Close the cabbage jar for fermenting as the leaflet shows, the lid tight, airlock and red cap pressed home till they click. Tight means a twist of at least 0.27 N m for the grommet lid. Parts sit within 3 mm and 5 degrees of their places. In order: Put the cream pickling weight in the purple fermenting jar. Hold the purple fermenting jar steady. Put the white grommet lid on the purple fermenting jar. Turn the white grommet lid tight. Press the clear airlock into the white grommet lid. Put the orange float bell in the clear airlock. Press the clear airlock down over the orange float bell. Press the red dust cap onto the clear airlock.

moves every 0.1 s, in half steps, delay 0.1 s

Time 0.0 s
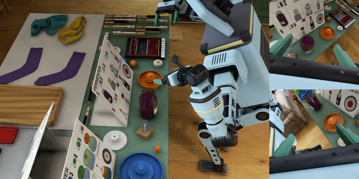C546 R536759631484553417417538541110e577791712 L528750517451560563580504559110e588781456

hold
R500496500 L500496500
R500482500e505476507 L501484498e489492504
R500468500e511456510 L503468499e484480505
R502456501e511446510 L502456501e487466505
R503448499501500503500e506442505 L502448501500500500500e486458502
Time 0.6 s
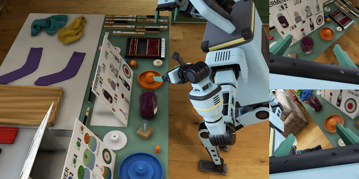C546 R537753631484553417417538541110e578786713 L529744517451560563580504559110e585779457

R501444498e504440504 L500446500e486456502
R500452500e507448504 L501454498499500502500e493460501
R499460502e510456503 L501460498e497464501
R500460500e510454503 L500458500e497462501
R502460501e511454501 L500460500e497462501
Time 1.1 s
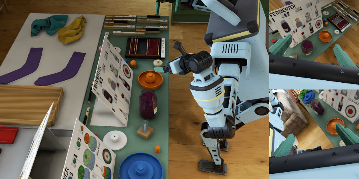C546 R537740631483553417417537541110e580771714 L529731517450559563580505559110e583767457

R500462500e513454502 L500462500e499464502
R500462500e513452502 L499462502e499462502
R497468501e515456501 L497468501e498466504
R497484501499500497500e520466501 L497482501501500498500e499480506
R497498501e514486503 L497496501499500497500e497494505
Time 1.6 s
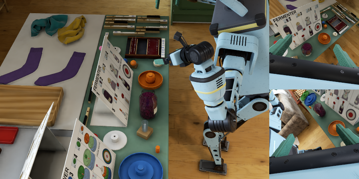C546 R537730631483553417417537541110e583757714 L529721517450559563581505559110e582757458

hold
hold
hold
hold
R500500500 B500501501
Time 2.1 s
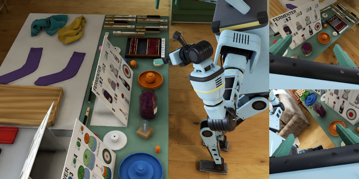C546 R536730631484553417417538541110e585756715 L528721517451560563581504559110e582756459

B501504506
B504509516
B506516526
B508522535
B509527543
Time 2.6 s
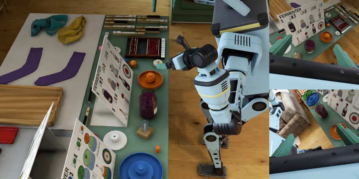C546 R531730621488553416415538536110e577756709 L530721507447560560577504564110e585756453

B510531549
R501498498 B510533552
B511534554
B511535555
B510533552
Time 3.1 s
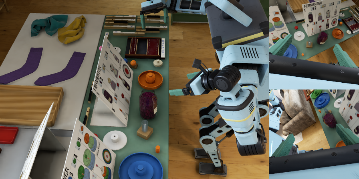C546 R518730583505553415409538518110e547756679 L539721470436560549563504578110e604756430

L500500500 B509529548
B509525542
B507521534
B505516525
B503509515
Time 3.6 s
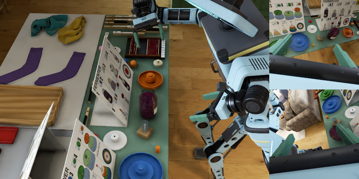C546 R513730550519553417408538503110e525756648 L552721443429560538549504587110e624756412

hold
hold
hold
hold
hold
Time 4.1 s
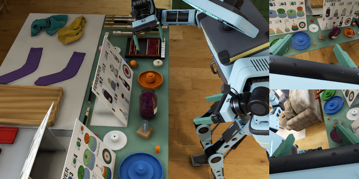C546 R513730548520553418408538502110e522756644 L554721441429560536548504588110e627756410

R506520523500502500460
R514542552502502501460
R519556570502504501460
R521562575501504503460
R521566575503504504466
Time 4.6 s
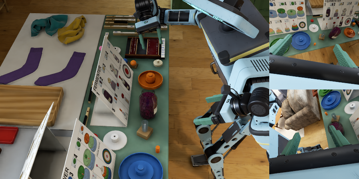C546 R516740559518554418407537505069e528761654 L554721440429560536548504588110e627756410

R521566575504504502500
R520568577504506502500
R518568576503508504500
R519566574504510504500
R517564569506510505500
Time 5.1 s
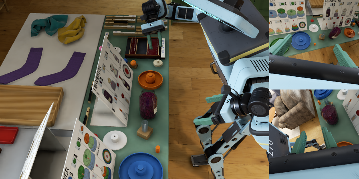C546 R522759580510556418407534512042e551768677 L554721440429560537548504588110e627756410

R512550553504508504500e580454560
R507532535504506502500e554456540
R504522524504506502500
R505522522504506502500
R506524523504506502500
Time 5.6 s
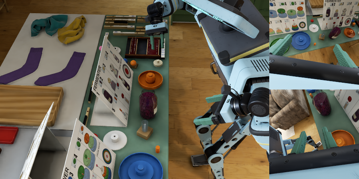C546 R524769591503560420407530520042e570758691 L554721440429560536548504588110e627756410

R505522525503506504500e534456517
R505522522503504504500e530472512
R504522520503504504500e530496511
R504522520502506501500e530528503
R505522521504506502500e532552498
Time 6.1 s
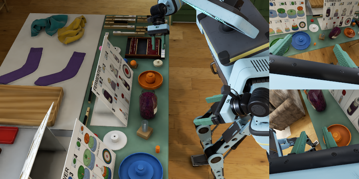C546 R525775597497562421407527525042e580750696 L554721440429560536548504588110e627756410

R506522523503506504500
R505522522504508502500
R505524521504506502500
R507534530504510504500
R510554552507518508500
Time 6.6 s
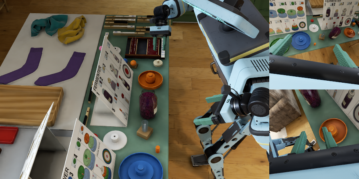C546 R527782604490563423408524532042e589764694 L554721440429560536548504588110e627756410

R514570567513524511500
R515578572514526512500
R515578574513528513500
R515578574513528513500
R513572569513526511500
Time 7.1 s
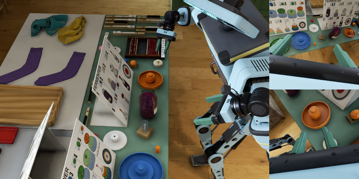C546 R530801623465568436417510555042e617781684 L554721440429560536548504588110e627756410

R511564563511524510500
R508546546509518509500
R504522520
hold
hold
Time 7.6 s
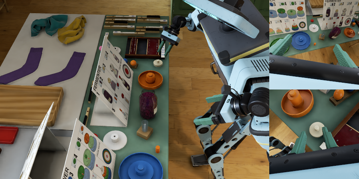C546 R532813634451569447426500567042e635785674 L554721440429560536548504588110e627756410

R500500500
R494506495
R480522486
R472532480
R477530480
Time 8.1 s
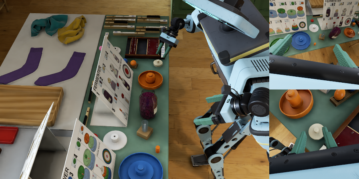C546 R529817632452569447426500567042e633786674 L554721440429560536548504588110e627756410

R481526484
R487522487
R491516491
R496510496
R499504497
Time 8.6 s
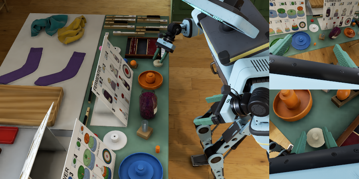C546 R525823629451569447426500567042e628790674 L554721440429560536548504588110e627756410

R499502497
hold
hold
R500500500500500500460
R500500500500500500460
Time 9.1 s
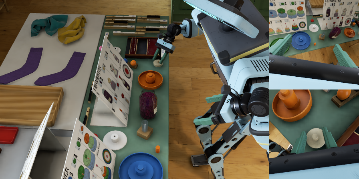C546 R525823628451569447426500567040e627790674 L554721440429560536548504588110e627756410

R500500500500500500467
hold
hold
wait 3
R500474500
R496448494500498500500
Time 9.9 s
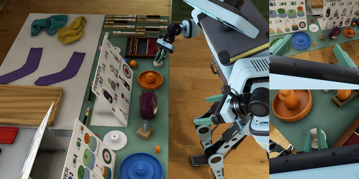C546 R525823628451569447426500567015e627790674 L554721440429560536548504588110e627756410

R483436471500494500500
R468436448500492500500
R457442429500488500500
R452452421500486500500
R452458421500488500500
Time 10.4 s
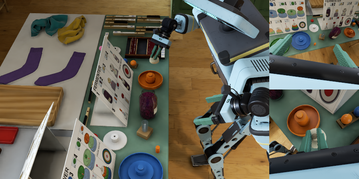C546 R518806615456570443421500561015e611789680 L554721440429560536548504588110e627756410

R454458421500488500500e378482511
R457458425498486499500e384484496
R460460427497488501500e396514466
R464462420499488502500e398530445
R468460411500486500500e395526432
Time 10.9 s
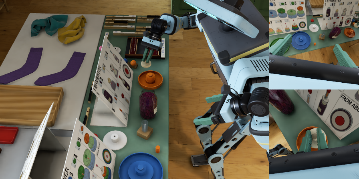C546 R506795594463570439415500552015e579787680 L554721440429560536548504588110e627756410

R474458404498484499500
R482462402498484499500
R493466403499486502500
R502466401499486502500
R509470400500486500500
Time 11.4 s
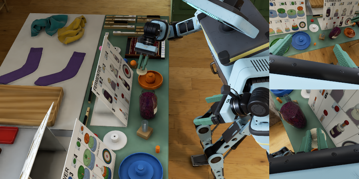C546 R501785568472570434408500539015e553792659 L554721440429560536548504588110e627756410

R518472402500486500500
R519476411500488500500
R519482427500490500500
R514488453
R504494482497498501500
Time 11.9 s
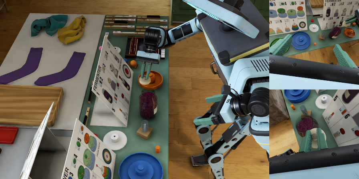C546 R505779544480570432404500528015e538790638 L554721440429560536548504588110e627756410

R501498498
hold
R500500500
hold
R501500494
R504500473
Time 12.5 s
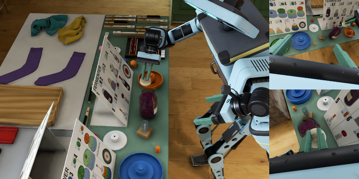C546 R505778543480569431404500528015e537790636 L554721440429560536548504588110e627756410

R508500453
R511498443
R511498445e490502448
R509498460e494502457
R504502473500500500500
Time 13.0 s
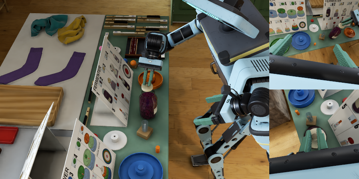C546 R508778531480569431404500528015e535790626 L554721440429560536548504588110e627756410

R502508487
R502514496
R502522501
R502526501
R499530502
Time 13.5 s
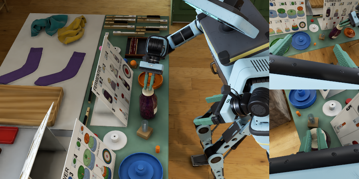C546 R508782527480569431404500528015e536792623 L554721440429560536548504588110e627756410

R500532500
R500532500
R500528500
R499520502
R499512502
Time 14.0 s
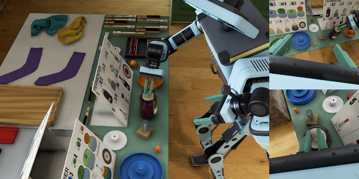C546 R508790527480569431404500528015e539796626 L554721440429560536548504588110e627756410

R500506500
hold
hold
R500506500503500499510
R500506500503500499508
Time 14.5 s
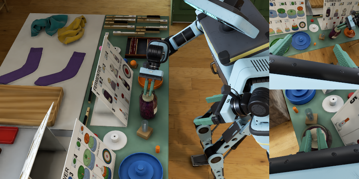C546 R508791527480569431404500528016e540796626 L554721440429560536548504588110e627756410

R500500500500500500500
hold
R499494502 L496504504
R501472507 L479524521503504504500
R502452519 L459544538506506505500
R493458550505502498500 L447556549507508508500
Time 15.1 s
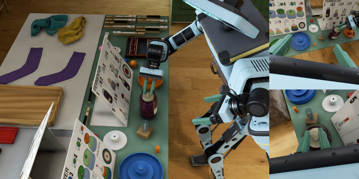C546 R508789528480570431404500528023e539795626 L552723442429559538549504587110e627758410

R483474579510504494540 L441562556507508508500
R476490598512506493540 L440564557507508508500
R475502604514508494540e509484567 L440564557508510511500
R474508607515508492540e514484567 L440566557508510511500
R474508607515506492540e515480568 L440568557509508509500
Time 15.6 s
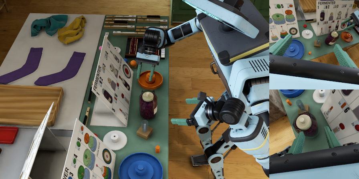C546 R504783550480576439406501533060e538789640 L536740458428550548556501583110e627767413

R473506609515506492530 L446570560509508509500
R475508608515508492500 L453570564509510509500
R475508608515508492500 L458572566508510511500
R473508609515508492500 L464574567508508511500
R474506607515508492500 L473572572509508509500
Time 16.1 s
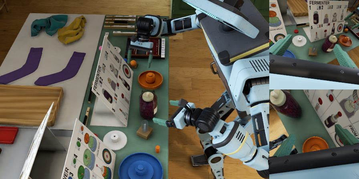C546 R497785580482586452408503540104e543782659 L522759475429540558563499577110e623773416

R474506607515508492500 L481574573507510508500
R474506607514508494500e525460553 L490576575507510508500
R474508610514508494500e525454553 L498576577509510509500
R474508610515506492500e521458544 L502574577509510509500
R472510607515506492500 L504574578507510508500
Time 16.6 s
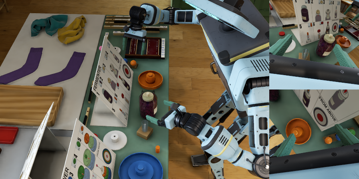C546 R490787610486593465412504547104e550772674 L518779495432528568570499571110e620790426

R466516604517508493500 L507574577507510508500
R463526602517508493500 L507572575507508508500
R457536595517508493500 L506562565507508508500
R452544588517510493500 L504550551506506505500
R448554579517510493500 L502528528
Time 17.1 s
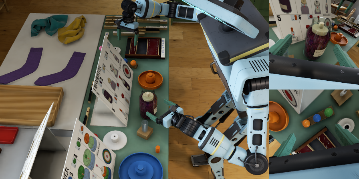C546 R480793639491598480416503553104e551765678 L519798516436517575576500565110e622804440

R443562570517508493500 L500508509500502500500
R439568559517508493500
R442570549517506493500
R448562541514506494500
R459548529512504499500
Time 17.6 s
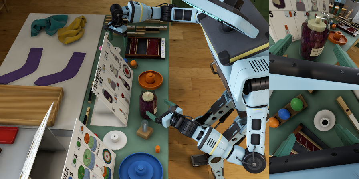C546 R465810658499600495420502560104e541766669 L519801519437516576577500564110e621806443

R478524513506502501500
R492508503
R496500498502500501500
hold
R499506497 L496500504
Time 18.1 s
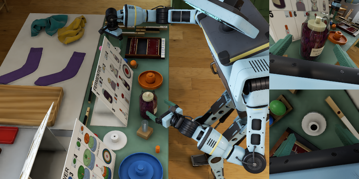C546 R459816662500600500422500562104e536765663 L519801519437516576577500564110e621806443

R499526497 L478502527
R499544497 L463504547
R500548500 L462504550
R500540500 L465506543
R501530498 L475506532
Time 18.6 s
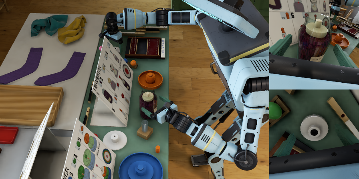C546 R459824661500600500422500562104e536768661 L513802527437516576577500564110e614811450

R501522498 L481504524
R500516500 L488502516
R500510500 L491502509
R500504500
hold
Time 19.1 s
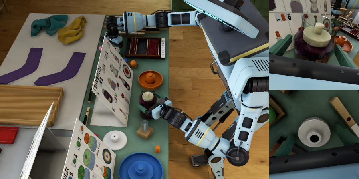C546 R459830661500600500422500562104e536770660 L508803534437516576577500564110e608813457

hold
R500500500500500500460 L500500500500500500460
R500500500500500500460 L500500500500500500460
R500500500500500500460 L500500500500500500460
R500500500500500500460 L498500499500500500460
R500500500500500500490 L498500499500500500490
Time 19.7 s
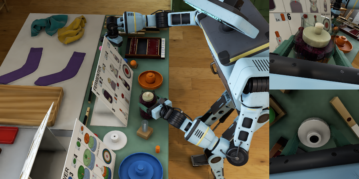C546 R459830661500600500422500562077e536770660 L508803534437516576577500564093e608813457

R500500500500500500490 L498500499500500500490
R500500500500500500490 L498500499500500500490
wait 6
R499500502
hold
hold
R500496500
R501476498
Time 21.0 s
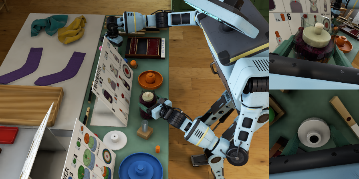C546 R459830662500600500422500562077e536770660 L508803534437516576577500564093e608813457

R504450497500498500500
R519430489500490500500
R536420478500482500500e529490541
R551420469498474499500e534492544
R558422464498470499500
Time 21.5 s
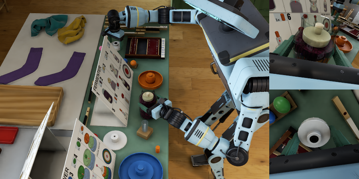C546 R463815659499600501417499556077e540767667 L508803534437516576577500564093e608813457

R561428459499468497500e531476542
R562430452499466497500e524464537
R560440443499466497500e519462529
R556448432498466499500e510462521
R554462422499464497500e499470511
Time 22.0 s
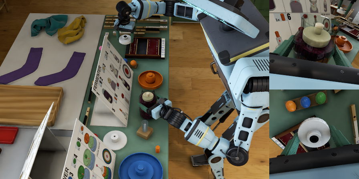C546 R480796647499600501404499528077e548760678 L508803534437516576577500564093e608813457

R549470415499464497500e490472502
R545478409498466499500e482478491
R543484403496468498500e474484480
R542492402499468497500e467488472
R537494402498468499500e462488468
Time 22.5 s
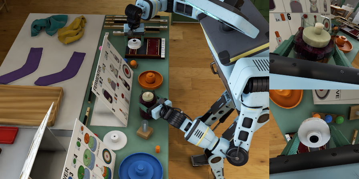C546 R493788623499600500400499496077e545753677 L508803534437516576577500564093e608813457

R536494404498468499500e460484464
R539496403498468499500e457488456
R538494401500468500500e452482447
R536494404500470500500e453484441
R536494404498468499500e454482435
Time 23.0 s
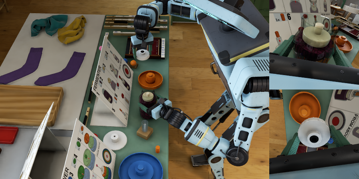C546 R504787596500600500406500465077e533749666 L508803534437516576577500564093e608813457

R538496405498468499500e456480431
R539496403500468500500e458486423
R536494404500470500500
R536494404498470499500e467484412
R538496405498470499500e472472412
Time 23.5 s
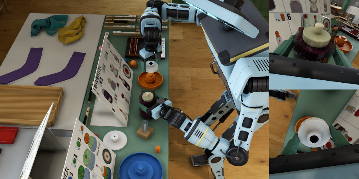C546 R515785569500600501421500439077e521745645 L508803534437516576577500564093e608813457

R535496412498470499500e478478413
R528496425498474499500
R518496455500486500500
hold
hold
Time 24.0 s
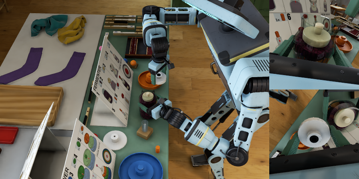C546 R523784548500600501438501422077e516741624 L508803534437516576577500564093e608813457

hold
R482500478
R465502458
R460502449
R460502449499500502500
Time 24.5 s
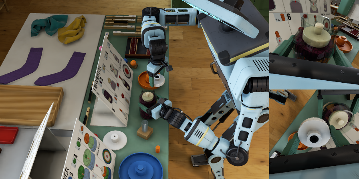C546 R520784544501600501438501422077e515741620 L508803534437516576577500564093e608813457

R461502452
R465504458
R474504467
R482504478
R491508491
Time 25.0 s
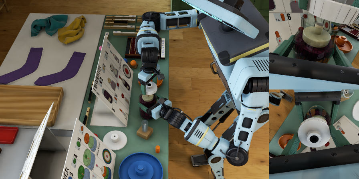C546 R510785532500600501437501422077e515740608 L508803534437516576577500564093e608813457

R496512498
R500514500
R500512500502500501500
R500512500
R500512500
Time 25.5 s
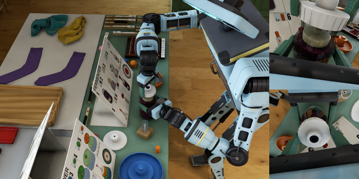C546 R509788530500600501438500422077e516741606 L508803534437516576577500564093e608813457

R500512500
R500510500
hold
hold
R498502499498500499500
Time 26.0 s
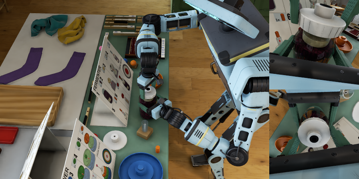C546 R509790530499600501438500422077e516743606 L508803534437516576577500564093e608813457

R499502497498504499500
R499504497498522499500
R499504497498546499500 L500500500
R499504497500574500500
R499504497500596500500
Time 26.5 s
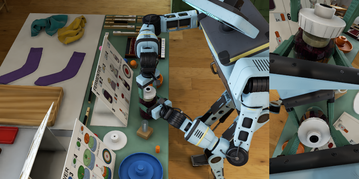C546 R509790530500600500420500440077e516743606 L508803534437516576577500564093e608813456

R499504497500606500500
R499504497500606500500
R497504496502608501500
R499504497502606501500
R499504497502608501500
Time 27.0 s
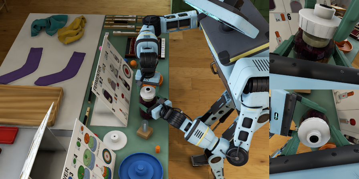C546 R509790530500600500406500534077e516744606 L508803534437515576577500564093e608813456

R498504499502610501500 L500500500
R496504498501606503500
R496504498501608503500
R498504499502608501500
R498504499502608501500
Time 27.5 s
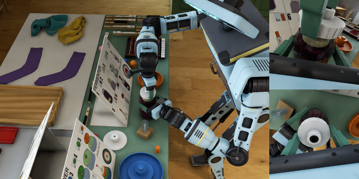C546 R509791530501600499480501598077e516746606 L508803534437515576577500564093e608813457

R498504499502606501500
R498504499504606502500
R498504499504608500500
R500504500503604499500
R500504500503584499500
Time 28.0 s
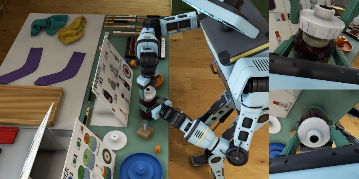C546 R509791530500600499572501569077e516749606 L508803534437515576577499564093e608813457

R500504500503560499515
R500504500502534496500
hold
hold
R500500500502496501500
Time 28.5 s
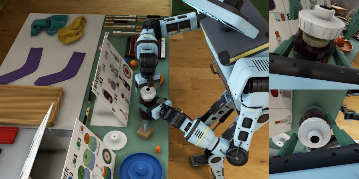C546 R509791530500600500593500537092e517750606 L508803534437516576577500564093e608813457

R500500500500478500500
R500500500500454500500
R500500500500428500500
R500500500498408499500
R500500500498398499500
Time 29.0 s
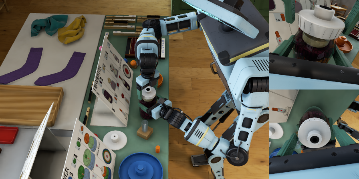C546 R509791530500600500569500573092e516749606 L508803534437516576577500564093e608813457

R500500500500396500500
R500500500500396500500
R500500500498396499500
R500500500498396499500
R500500500497396501500
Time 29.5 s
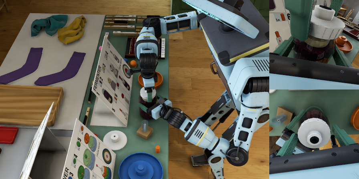C546 R509791530500600500477500597092e516747606 L508803534437516576577500564093e608813457

R500500500497396501500
R500500500500398500500
R500500500500398500500
R500500500500396500500
R500500500500396500500
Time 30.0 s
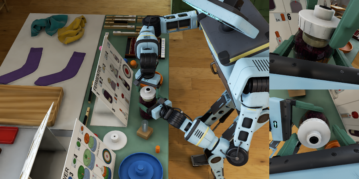C546 R509791530500600500406500533092e516745606 L508803534437516576577500564093e608813457

R500500500498396499500
R500500500498396499500
R500500500500396500500
R500500500500398500500
R500500500498398499500
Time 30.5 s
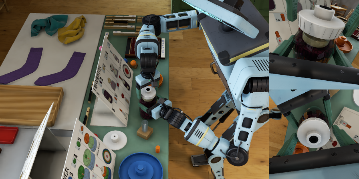C546 R509791530500600500421500438092e516744607 L508803534437516576577500564093e608813457

R500500500498398499500
R500500500500398500500
R500500500500396500500
R500500500500396500500
R500500500500396500500
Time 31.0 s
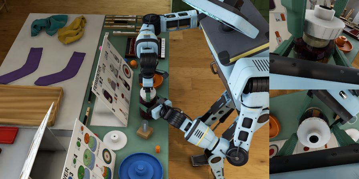C546 R509791530500600500509500400092e516743607 L508803534437516576577500564093e608813457

R500500500500398500500
R501500498498396499500
R500500500498400499500
R498500499500418500500
R500500500500442500500
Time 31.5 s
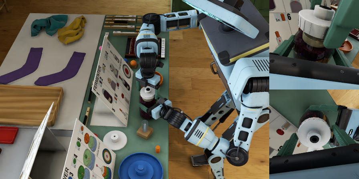C546 R509791530500600499587500450092e516742607 L508803534437516576577500564093e608813457

R500500500500470500500
hold
hold
R500500500500500500460
R500500500500500500460
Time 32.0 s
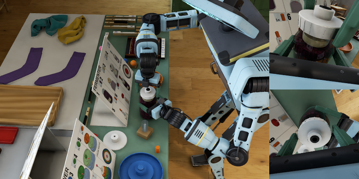C546 R509791530500600500595500468092e516742607 L508803534437516576577500564093e608813457

R500500500500500500460
R500500500500500500460
R497500501500500500490
R498500499500500500490
R498500499500500500490
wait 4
R497500501500522500500
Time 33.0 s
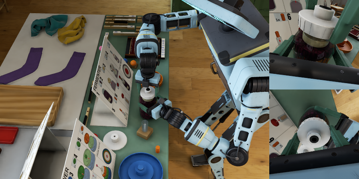C546 R509791530500600500595500469076e516742607 L508803534437516576577500564093e608813457

R497500501502548501500
R498500499502576501500
R498500499502596501500
R499500502502602501500
R499500502502604501500
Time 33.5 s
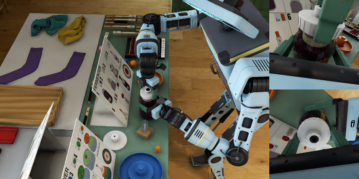C546 R509791530500600499558499419076e516742607 L508803534437516576577500564093e608813457

R500500500502604501500
R500500500503604499500
R500500500503604499500
R500500500503602499500
R500500500503602499500
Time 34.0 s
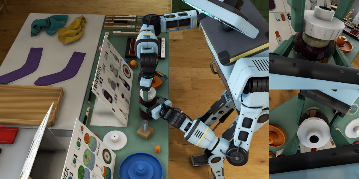C546 R509792530500600499464499407076e516744607 L508803534437516576577499564093e608813457

R500500500503604499500
R500500500503602499500
R500500500503604499500
R500502500501604498500
R500502500501604498500
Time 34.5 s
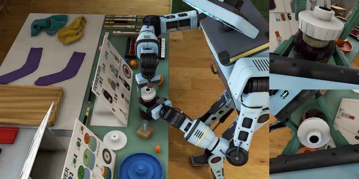C546 R509792530499600500402499479076e516745607 L508803534437516576577499564093e608813457

R500502500501604498500
R498502499501602498500
R498502499501602498500
R498502499501602498500e501500498
R498502499499586497500
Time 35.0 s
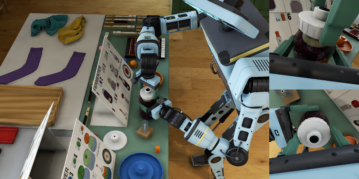C546 R509792530499600500429499570076e516746606 L508803534437516576577499564093e608813457

R498502499499568497500
R498502499499552497500
R498500499498542499500
R498500499498524499500
hold
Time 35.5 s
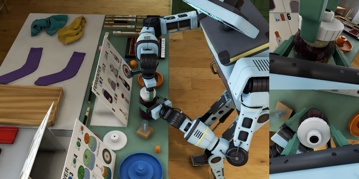C546 R509792530500600501474499597076e516747606 L508803534438516577578500563093e608813456

hold
R498500499498504499516 L500500500500496500517
hold
hold
hold
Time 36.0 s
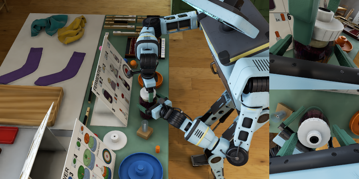C546 R509792530500600500476500597092e516747606 L508803534437516576577500564110e608813457

R500496500500500500500 L502500496
R500476500 L516496481
R497452501 L529492463
R494444508496494504500 L541490449
R487450518492488512500 L545488442
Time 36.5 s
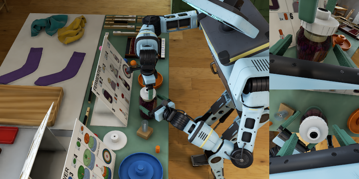C546 R509785530499600499476500597092e516744606 L512802528437516576577500564110e612812453

R479470530488484516500 L537484438497498496500
R473486536483482521500 L523482436491496491500
R472496538484480523500 L500482437485492486500
R472496538484480523500 L484488438480490481460
R472494538483480521500 L478502440479488479460
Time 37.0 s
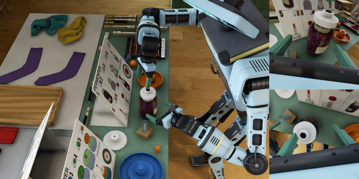C546 R502779539482597485459507591092e515742621 L518798511435527571574499568110e621803439

R472494538483478521500 L477518442478488478460
R473494536484478523500 L480530446479488479467
R473492536484480523500 L484536447481490479500
R475494537483480521500 L488534456482492482500
R474494539482480522500 L489528468487492487500
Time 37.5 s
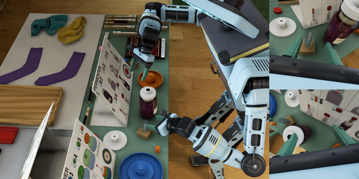C546 R495777549467588465440510579092e520745642 L513805496437553557566499575060e615798433

R474494539482480522500 L493518483492496494500
R478494536482480522500
R476496535482480522500
R476498535484480523500
R478502536484480523500
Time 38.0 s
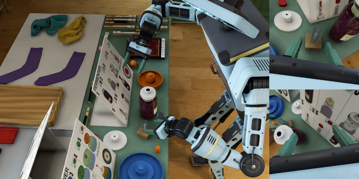C546 R488775559459572444424507564092e530750661 L512808493438559552565500576060e613797432

R481504533483480521500
R484506528487484518500
R488508519489488513500
R494506508495494506500
hold
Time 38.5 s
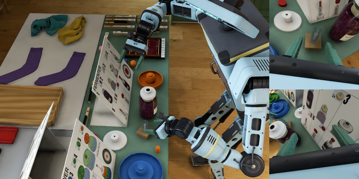C546 R484777567458558430414500552092e541754674 L512808493438559552565500576060e613797432

hold
hold
R499500502
hold
L499500502
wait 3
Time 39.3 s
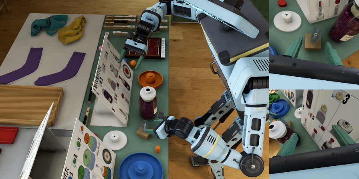C546 R484777567458558430414500552092e541754674 L512808493438559552565500576060e612797432

L486516515
L471534531
L466536532
L471530526
L479522521
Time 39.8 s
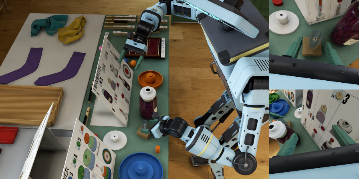C546 R484777567458558430414500552092e541754674 L506814499438558552565500576060e608801437

L486518515
L488514510
L493508505
hold
hold
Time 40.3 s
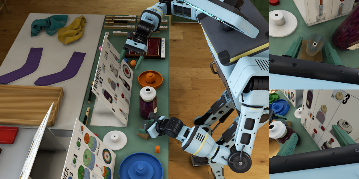C546 R484777567458558430414500552092e541754674 L502818502438558552564500576060e605804442

L500500500500500500460
L500500500500500500460
L500500500500500500460
L500500500500500500460
L500500500500500500468
hold
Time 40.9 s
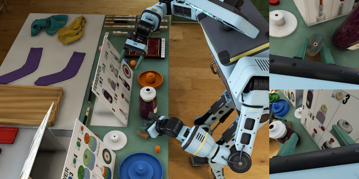C546 R484777567458558430414500552092e541754674 L502818502438558552564500576031e604804442

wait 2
L500474500
L499446502
L503424508500498500500
L506410514500496500500
L510400521500494500500
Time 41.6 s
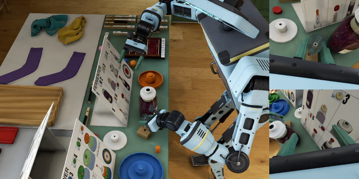C546 R484777567458558430414500552092e541754674 L503805503437558552564500577031e601802441

L510394525501494498500
L510396525501494498500
L510398525500494500500
L509410522500494500500
L507428517500496500500
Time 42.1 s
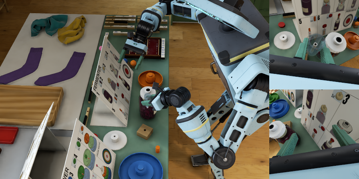C546 R484777567458558430414500552092e541754674 L506777509435559548559500581031e585796442

L505460509
L501488503
hold
hold
L500500527
L501502552
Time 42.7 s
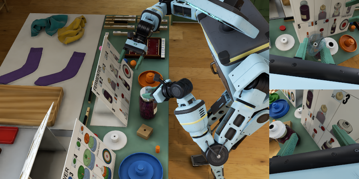C546 R484777567458558430414500552092e541754674 L507769511434559547558500581031e577792444

L500502563498500499500
R500500500 L499502564
L501502561
L500504554
L501504538
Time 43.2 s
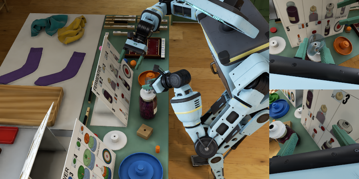C546 R484777567458558430414500552092e541754674 L507770527434559547558500581031e568793455

L501506525
L501510512
L500514504
L500512500
L501512498
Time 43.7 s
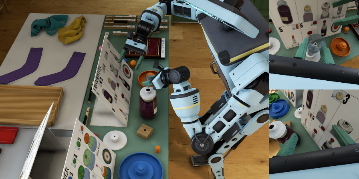C546 R484777567458558430414500552092e541754674 L507772533435559547558500581031e567795459

L501514498
L500514500
hold
hold
hold
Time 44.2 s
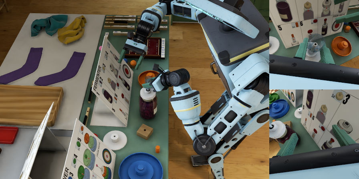C546 R484777567458558430414500552092e541754674 L507775533435559547558500581031e569796458

L500508500
L500514500
L500516500
L500514500
L500514500
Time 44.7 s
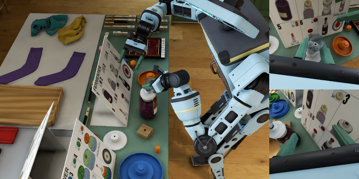C546 R484777567458558430414500552092e541754674 L507777533435559547558500581031e571797458

L500512500
L501514498
L500520500
L500522500
L500524500
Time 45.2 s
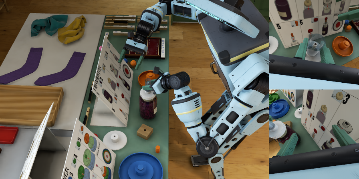C546 R484777567458558430414500552092e541754674 L507779533434558548558500581031e573798457

hold
hold
L500516500
L500506500
L500502500
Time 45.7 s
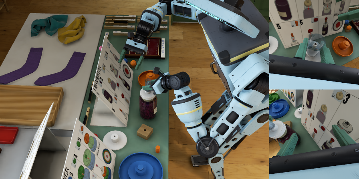C546 R484777567458558430414500552092e541754674 L507779533434557548558500581031e573798457

L500498500
hold
L500496500496498498500
hold
L501496498498500499500
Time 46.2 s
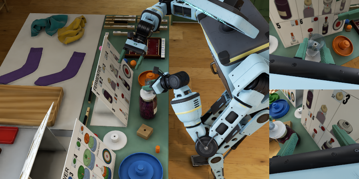C546 R484777567458558430414500552092e541754674 L507779533434559547558499582031e571798458

hold
hold
L501496498497500501517
hold
hold
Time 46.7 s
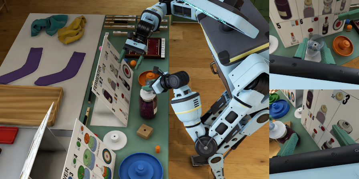C546 R484777567458558430414500552092e541754674 L507778533434559547558500581041e571798458

L500504500501500498500
L503500499
L517486488
L531470478
L531454469e494486486
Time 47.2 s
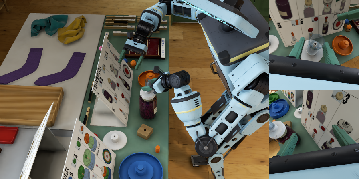C546 R484777567458558430414500552092e541754674 L509777532435559547558499581048e571797457

L516444463500498500500
L476442463500496500500
L441450462498494499496
L447484445498494499500
L476524423500492500500
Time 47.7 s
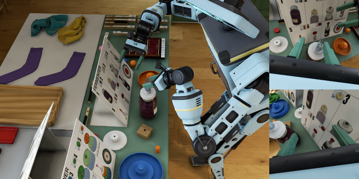C546 R484777567458558430414500552092e541754674 L507763522433560545556500583045e565789453

L506552416502492501500
L525564423500494500500
L532572431500494500500e607532455
L535572435500494500500e613528462
L537574434500494500500
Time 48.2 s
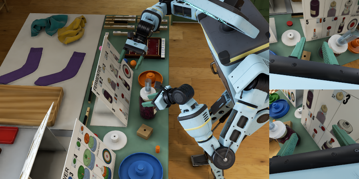C546 R484777567458558430414500552092e541754674 L508776502431560541550500586044e587795440

L538574432500494500500
L537574434
L537574434498496499500
L536574433498494499500
L537572434500494500500
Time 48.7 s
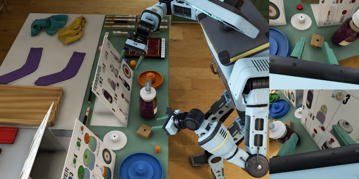C546 R484777567458558430414500552092e541754674 L518797483429560537546500589044e619796431

L534564441500496500500
L528556449500496500500
L514532471
L504510491
L501502498498498499500
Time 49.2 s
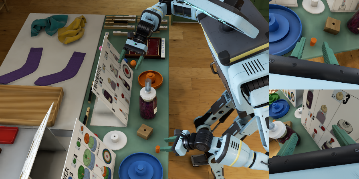C546 R484777567458558430414500552092e541754674 L526812469428560534543500590044e639791430

hold
hold
L486516511
L471532519
L471534519
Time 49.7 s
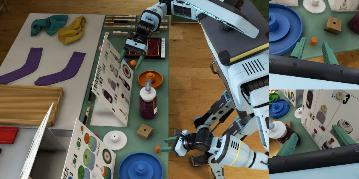C546 R484777567458558430414500552092e541754674 L525814470427560533542500591044e637792431

L475530514
L482524509
L488518507
L491512505
L494506504
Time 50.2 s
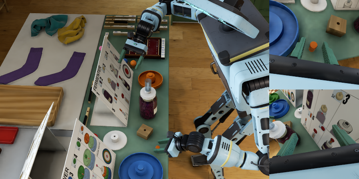C546 R484777567458558430414500552092e541754674 L518821473427560533542500591044e632798435

hold
hold
L500500500500500500460
L500500500500500500460
L500500500500500500460
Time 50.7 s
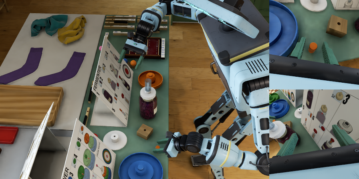C546 R484777567458558430414500552092e541754674 L517822474427560533542500591042e631799436

L500500500500500500472
hold
hold
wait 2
L500478500
L499452502500502500500
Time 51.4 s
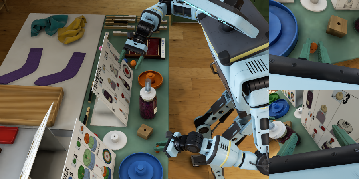C546 R484777567458558430414500552092e541754674 L517822474427560533542500591019e631799436

L498430517500508500500
L497418534500516500500
L496418549501522498500
L496420558501528498500
L496418563500530500500
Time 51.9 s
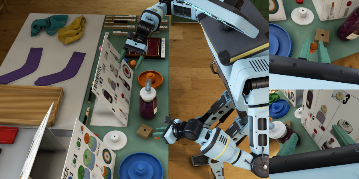C546 R484777567458558430414500552092e541754674 L517801482433560543554500584019e622795430

L498418564502528501500
L498420564502528501500
L498420564500530500500
L498418564501530498500
L497420561503528499500
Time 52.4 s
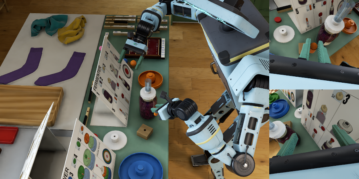C546 R484777567458558430414500552092e541754674 L516779500447560560575500566019e599790428

L498420562502528501500
L499422560500528500500
L498430553500526500500
L498442544500520500500
L499468524502512501500
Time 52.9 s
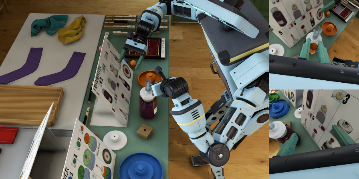C546 R484777567458558430414500552092e541754674 L516758515464561571589500545019e574781435

L501488507502504501500
hold
L500500500
L497500505
L488502525
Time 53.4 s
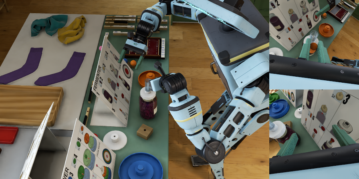C546 R484777567458558430414500552092e541754674 L516756518467560573591500542019e569778437

L479502547
L475504559
L476506557
L481508547
L487508531498500499500
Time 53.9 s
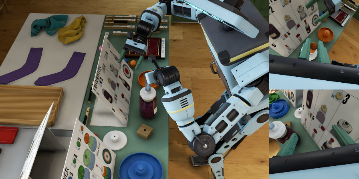C546 R484777567458558430414500552092e541754674 L511757531467560573591500541019e561778446

L493512514
L496516503
L501520498
L503522499
L500522500
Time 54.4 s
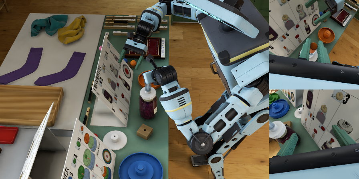C546 R484777567458558430414500552092e541754674 L509761534467561572591500541019e560780448

L500522500e512518504
L500520500
L500516500
L500512500
L500506500
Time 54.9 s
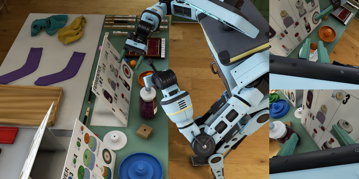C546 R484777567458558430414500552092e541754674 L509766534467561572591500541019e563783449

hold
hold
L498502499
L498502499500500500510
L498502499500500500509
hold
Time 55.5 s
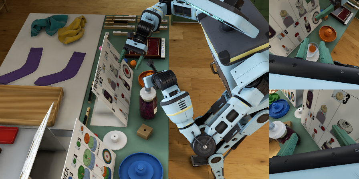C546 R484777567458558430414500552092e541754674 L509766534467560573591500541029e564784448

hold
L502498496
L510488480
L512478461500498500500
L495482437498490499500
L470496420497482496536
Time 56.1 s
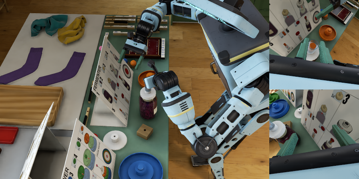C546 R484777567458558430414500552092e541754674 L511764529467561572591500542028e565783445

L451508413496478494500
L441516413496474494500
L434526421496472496500
L430536430494470495500
L426548441494470495500
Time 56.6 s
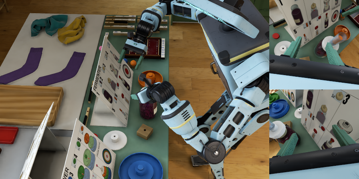C546 R484777567458558430414500552092e541754674 L497767507455565562579498561064e570779437

L424558456494470495500
L424568469495470493500
L423572480494470495500
L426574488494470495500e475520541
Re499494502 L428574493494472495500
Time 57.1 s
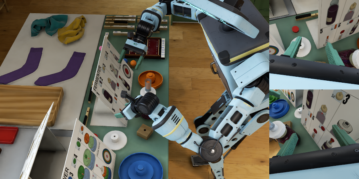C546 R484777567458558430414500552092e541754674 L476783495444571544559497581064e568781441

L428576496494472495500
L429574494495472497500
L428578496495472497500
L430574497496474496500
L439564497496476496500
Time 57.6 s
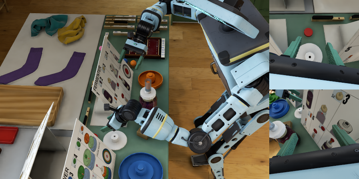C546 R484777567458558430414500552092e541753674 L456805493439576525536498593064e559784454

L450552497495480497500
L472528502
hold
L499500502
hold
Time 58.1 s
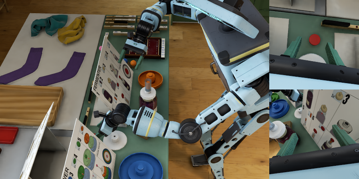C546 R484777567458558430414500552092e541753674 L445816492439578514523500597064e553782464

L496504503500498500500
L487524509
L478542513
L477548511
L480540508
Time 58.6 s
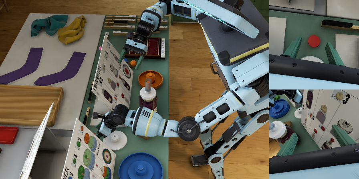C546 R484777567458558430414500552092e541753674 L443821494439578514522500598064e551781468

L484534505
L487524505
L492516503
L496510503
L498508499500500500460
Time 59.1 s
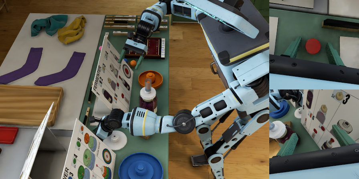C546 R484777567458558430414500552092e541753674 L438829496439578514522500598064e548779475

L498508499500500500460
L498508495498500499460
L497508492498498499460
L498508495498498499490
L500508496497500501490
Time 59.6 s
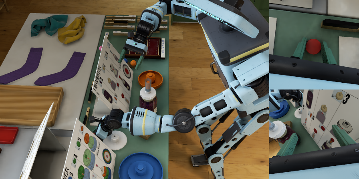C546 R484777567458558430414500552092e541753674 L438829496439578515523499597038e547778476

L500508496497500501490
hold
hold
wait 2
L500482496
L504454496
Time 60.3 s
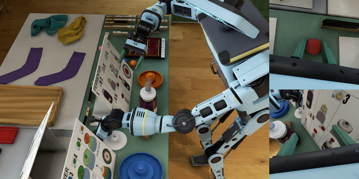C546 R484777567458558430414500552092e541753674 L438829496438577515523500597038e548779475

L520426501500506500500
L543416503501512498500
L559416502501516498500e531514442
L567420504501520498500
L572420504501520498500
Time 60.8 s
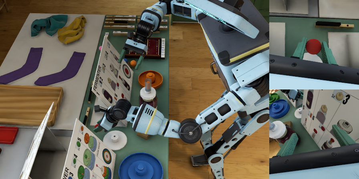C546 R484777567458558430414500552092e541753674 L448808496440577519531500595038e552780463

L572420504501520498500
L570422503503520499500
L571422506503522499500
L573422510501522498500
L576426513501522498500
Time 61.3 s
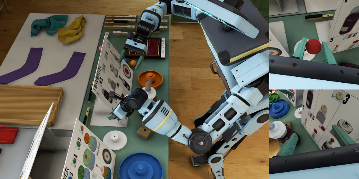C546 R484777567458558430414500552092e541753674 L468786497445577531549500587038e559779449

L581430522501522498500
L582436532500522500500e507490486
L584444542500522500500e504494493
L587454550501522498500e500494496
L586462556501522498500e495496502
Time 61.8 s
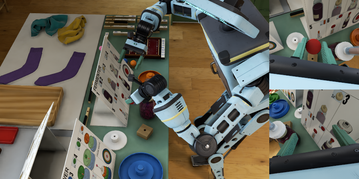C546 R484777567458558430414500552092e541753674 L491769505452577541565501576038e562776443

L582470561501522498500
L570480557501518498500
L553488546501514498500e491492505
L530494526e495490497
L510498507500504500500
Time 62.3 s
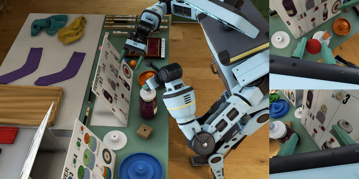C546 R484777567458558430414500552092e541753674 L510763518459578548576500565038e560775444

hold
hold
L497500525
L494502548
L492504556
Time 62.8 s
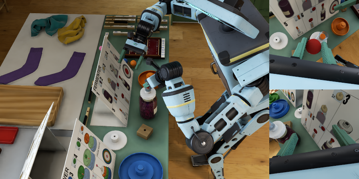C546 R484777567458558430414500552092e541753674 L510763522460578549577500564038e559774445

L494504553
L496506540
L497510528
L500510513
L500510504
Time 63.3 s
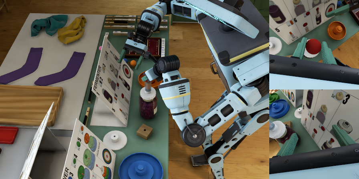C546 R484777567458558430414500552092e541753674 L509765533460578549577500564038e553774454

hold
hold
hold
L498502499
L499506497
L501506498
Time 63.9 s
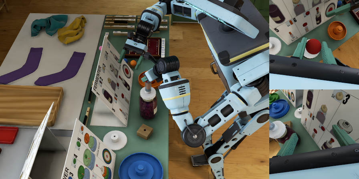C546 R484777567458558430414500552092e541753674 L509766533460578549577500564038e554775454

L500506500
L500508500
L500510500
hold
L500502500
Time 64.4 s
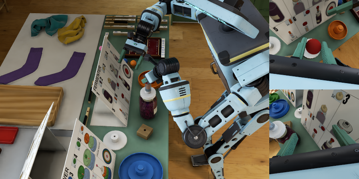C546 R484777567458558430414500552092e541753674 L509768533460578549577500564038e555776453

hold
hold
L498508499
L498514499
L500518500
L500522500
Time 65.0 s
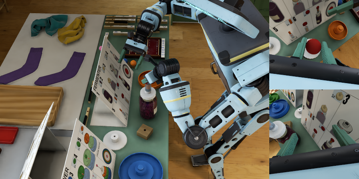C546 R484777567458558430414500552092e541753674 L509769533459577549577500564038e555777453

hold
hold
L498512499
L498506499
L498500499
L498498499
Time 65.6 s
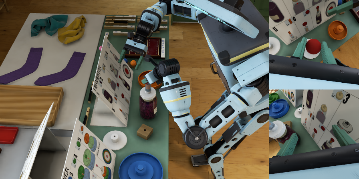C546 R484777567458558430414500552092e541753674 L509769533460577549577500564038e555777453

L498496499
hold
hold
hold
L501496498498500499516
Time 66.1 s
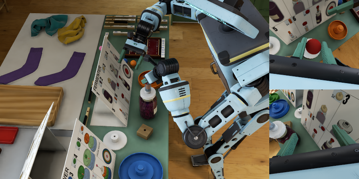C546 R484777567458558430414500552092e541753674 L509769533460578549577499564038e555776453

hold
hold
L500502500499500502500
L508498493
L520492477
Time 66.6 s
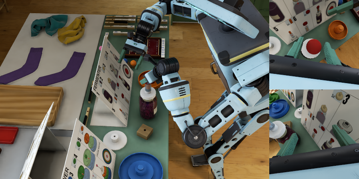C546 R484777567458558430414500552092e541753674 L509768533460578548577500564054e555776453

L533482461
L542472452
L545462446e523466444
L545452446501500498500e523456440
L539452452e522458451
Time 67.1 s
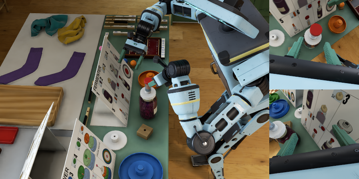C546 R484777567458557430414500552092e541753674 L519761521460578548577501564054e560772443

L532462462e522458455
L520474477500500500500e517466466
L509490491e508484484
L501498498
hold
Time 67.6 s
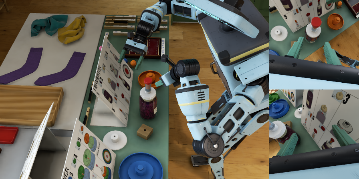C546 R484777567458558430414500552092e541753674 L525754514460578548577500564054e565763433

hold
hold
hold
hold
hold
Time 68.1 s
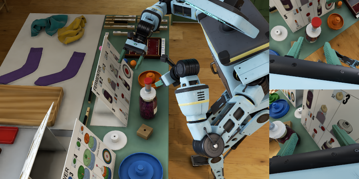C546 R484777567458558430414500552092e541753674 L525754513460578548577500564054e565763433

hold
hold
hold
hold
hold
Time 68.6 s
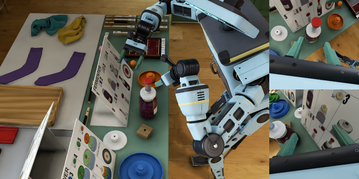C546 R484777567458558430414500552092e541753674 L525754513460578548577500564054e565763433

done
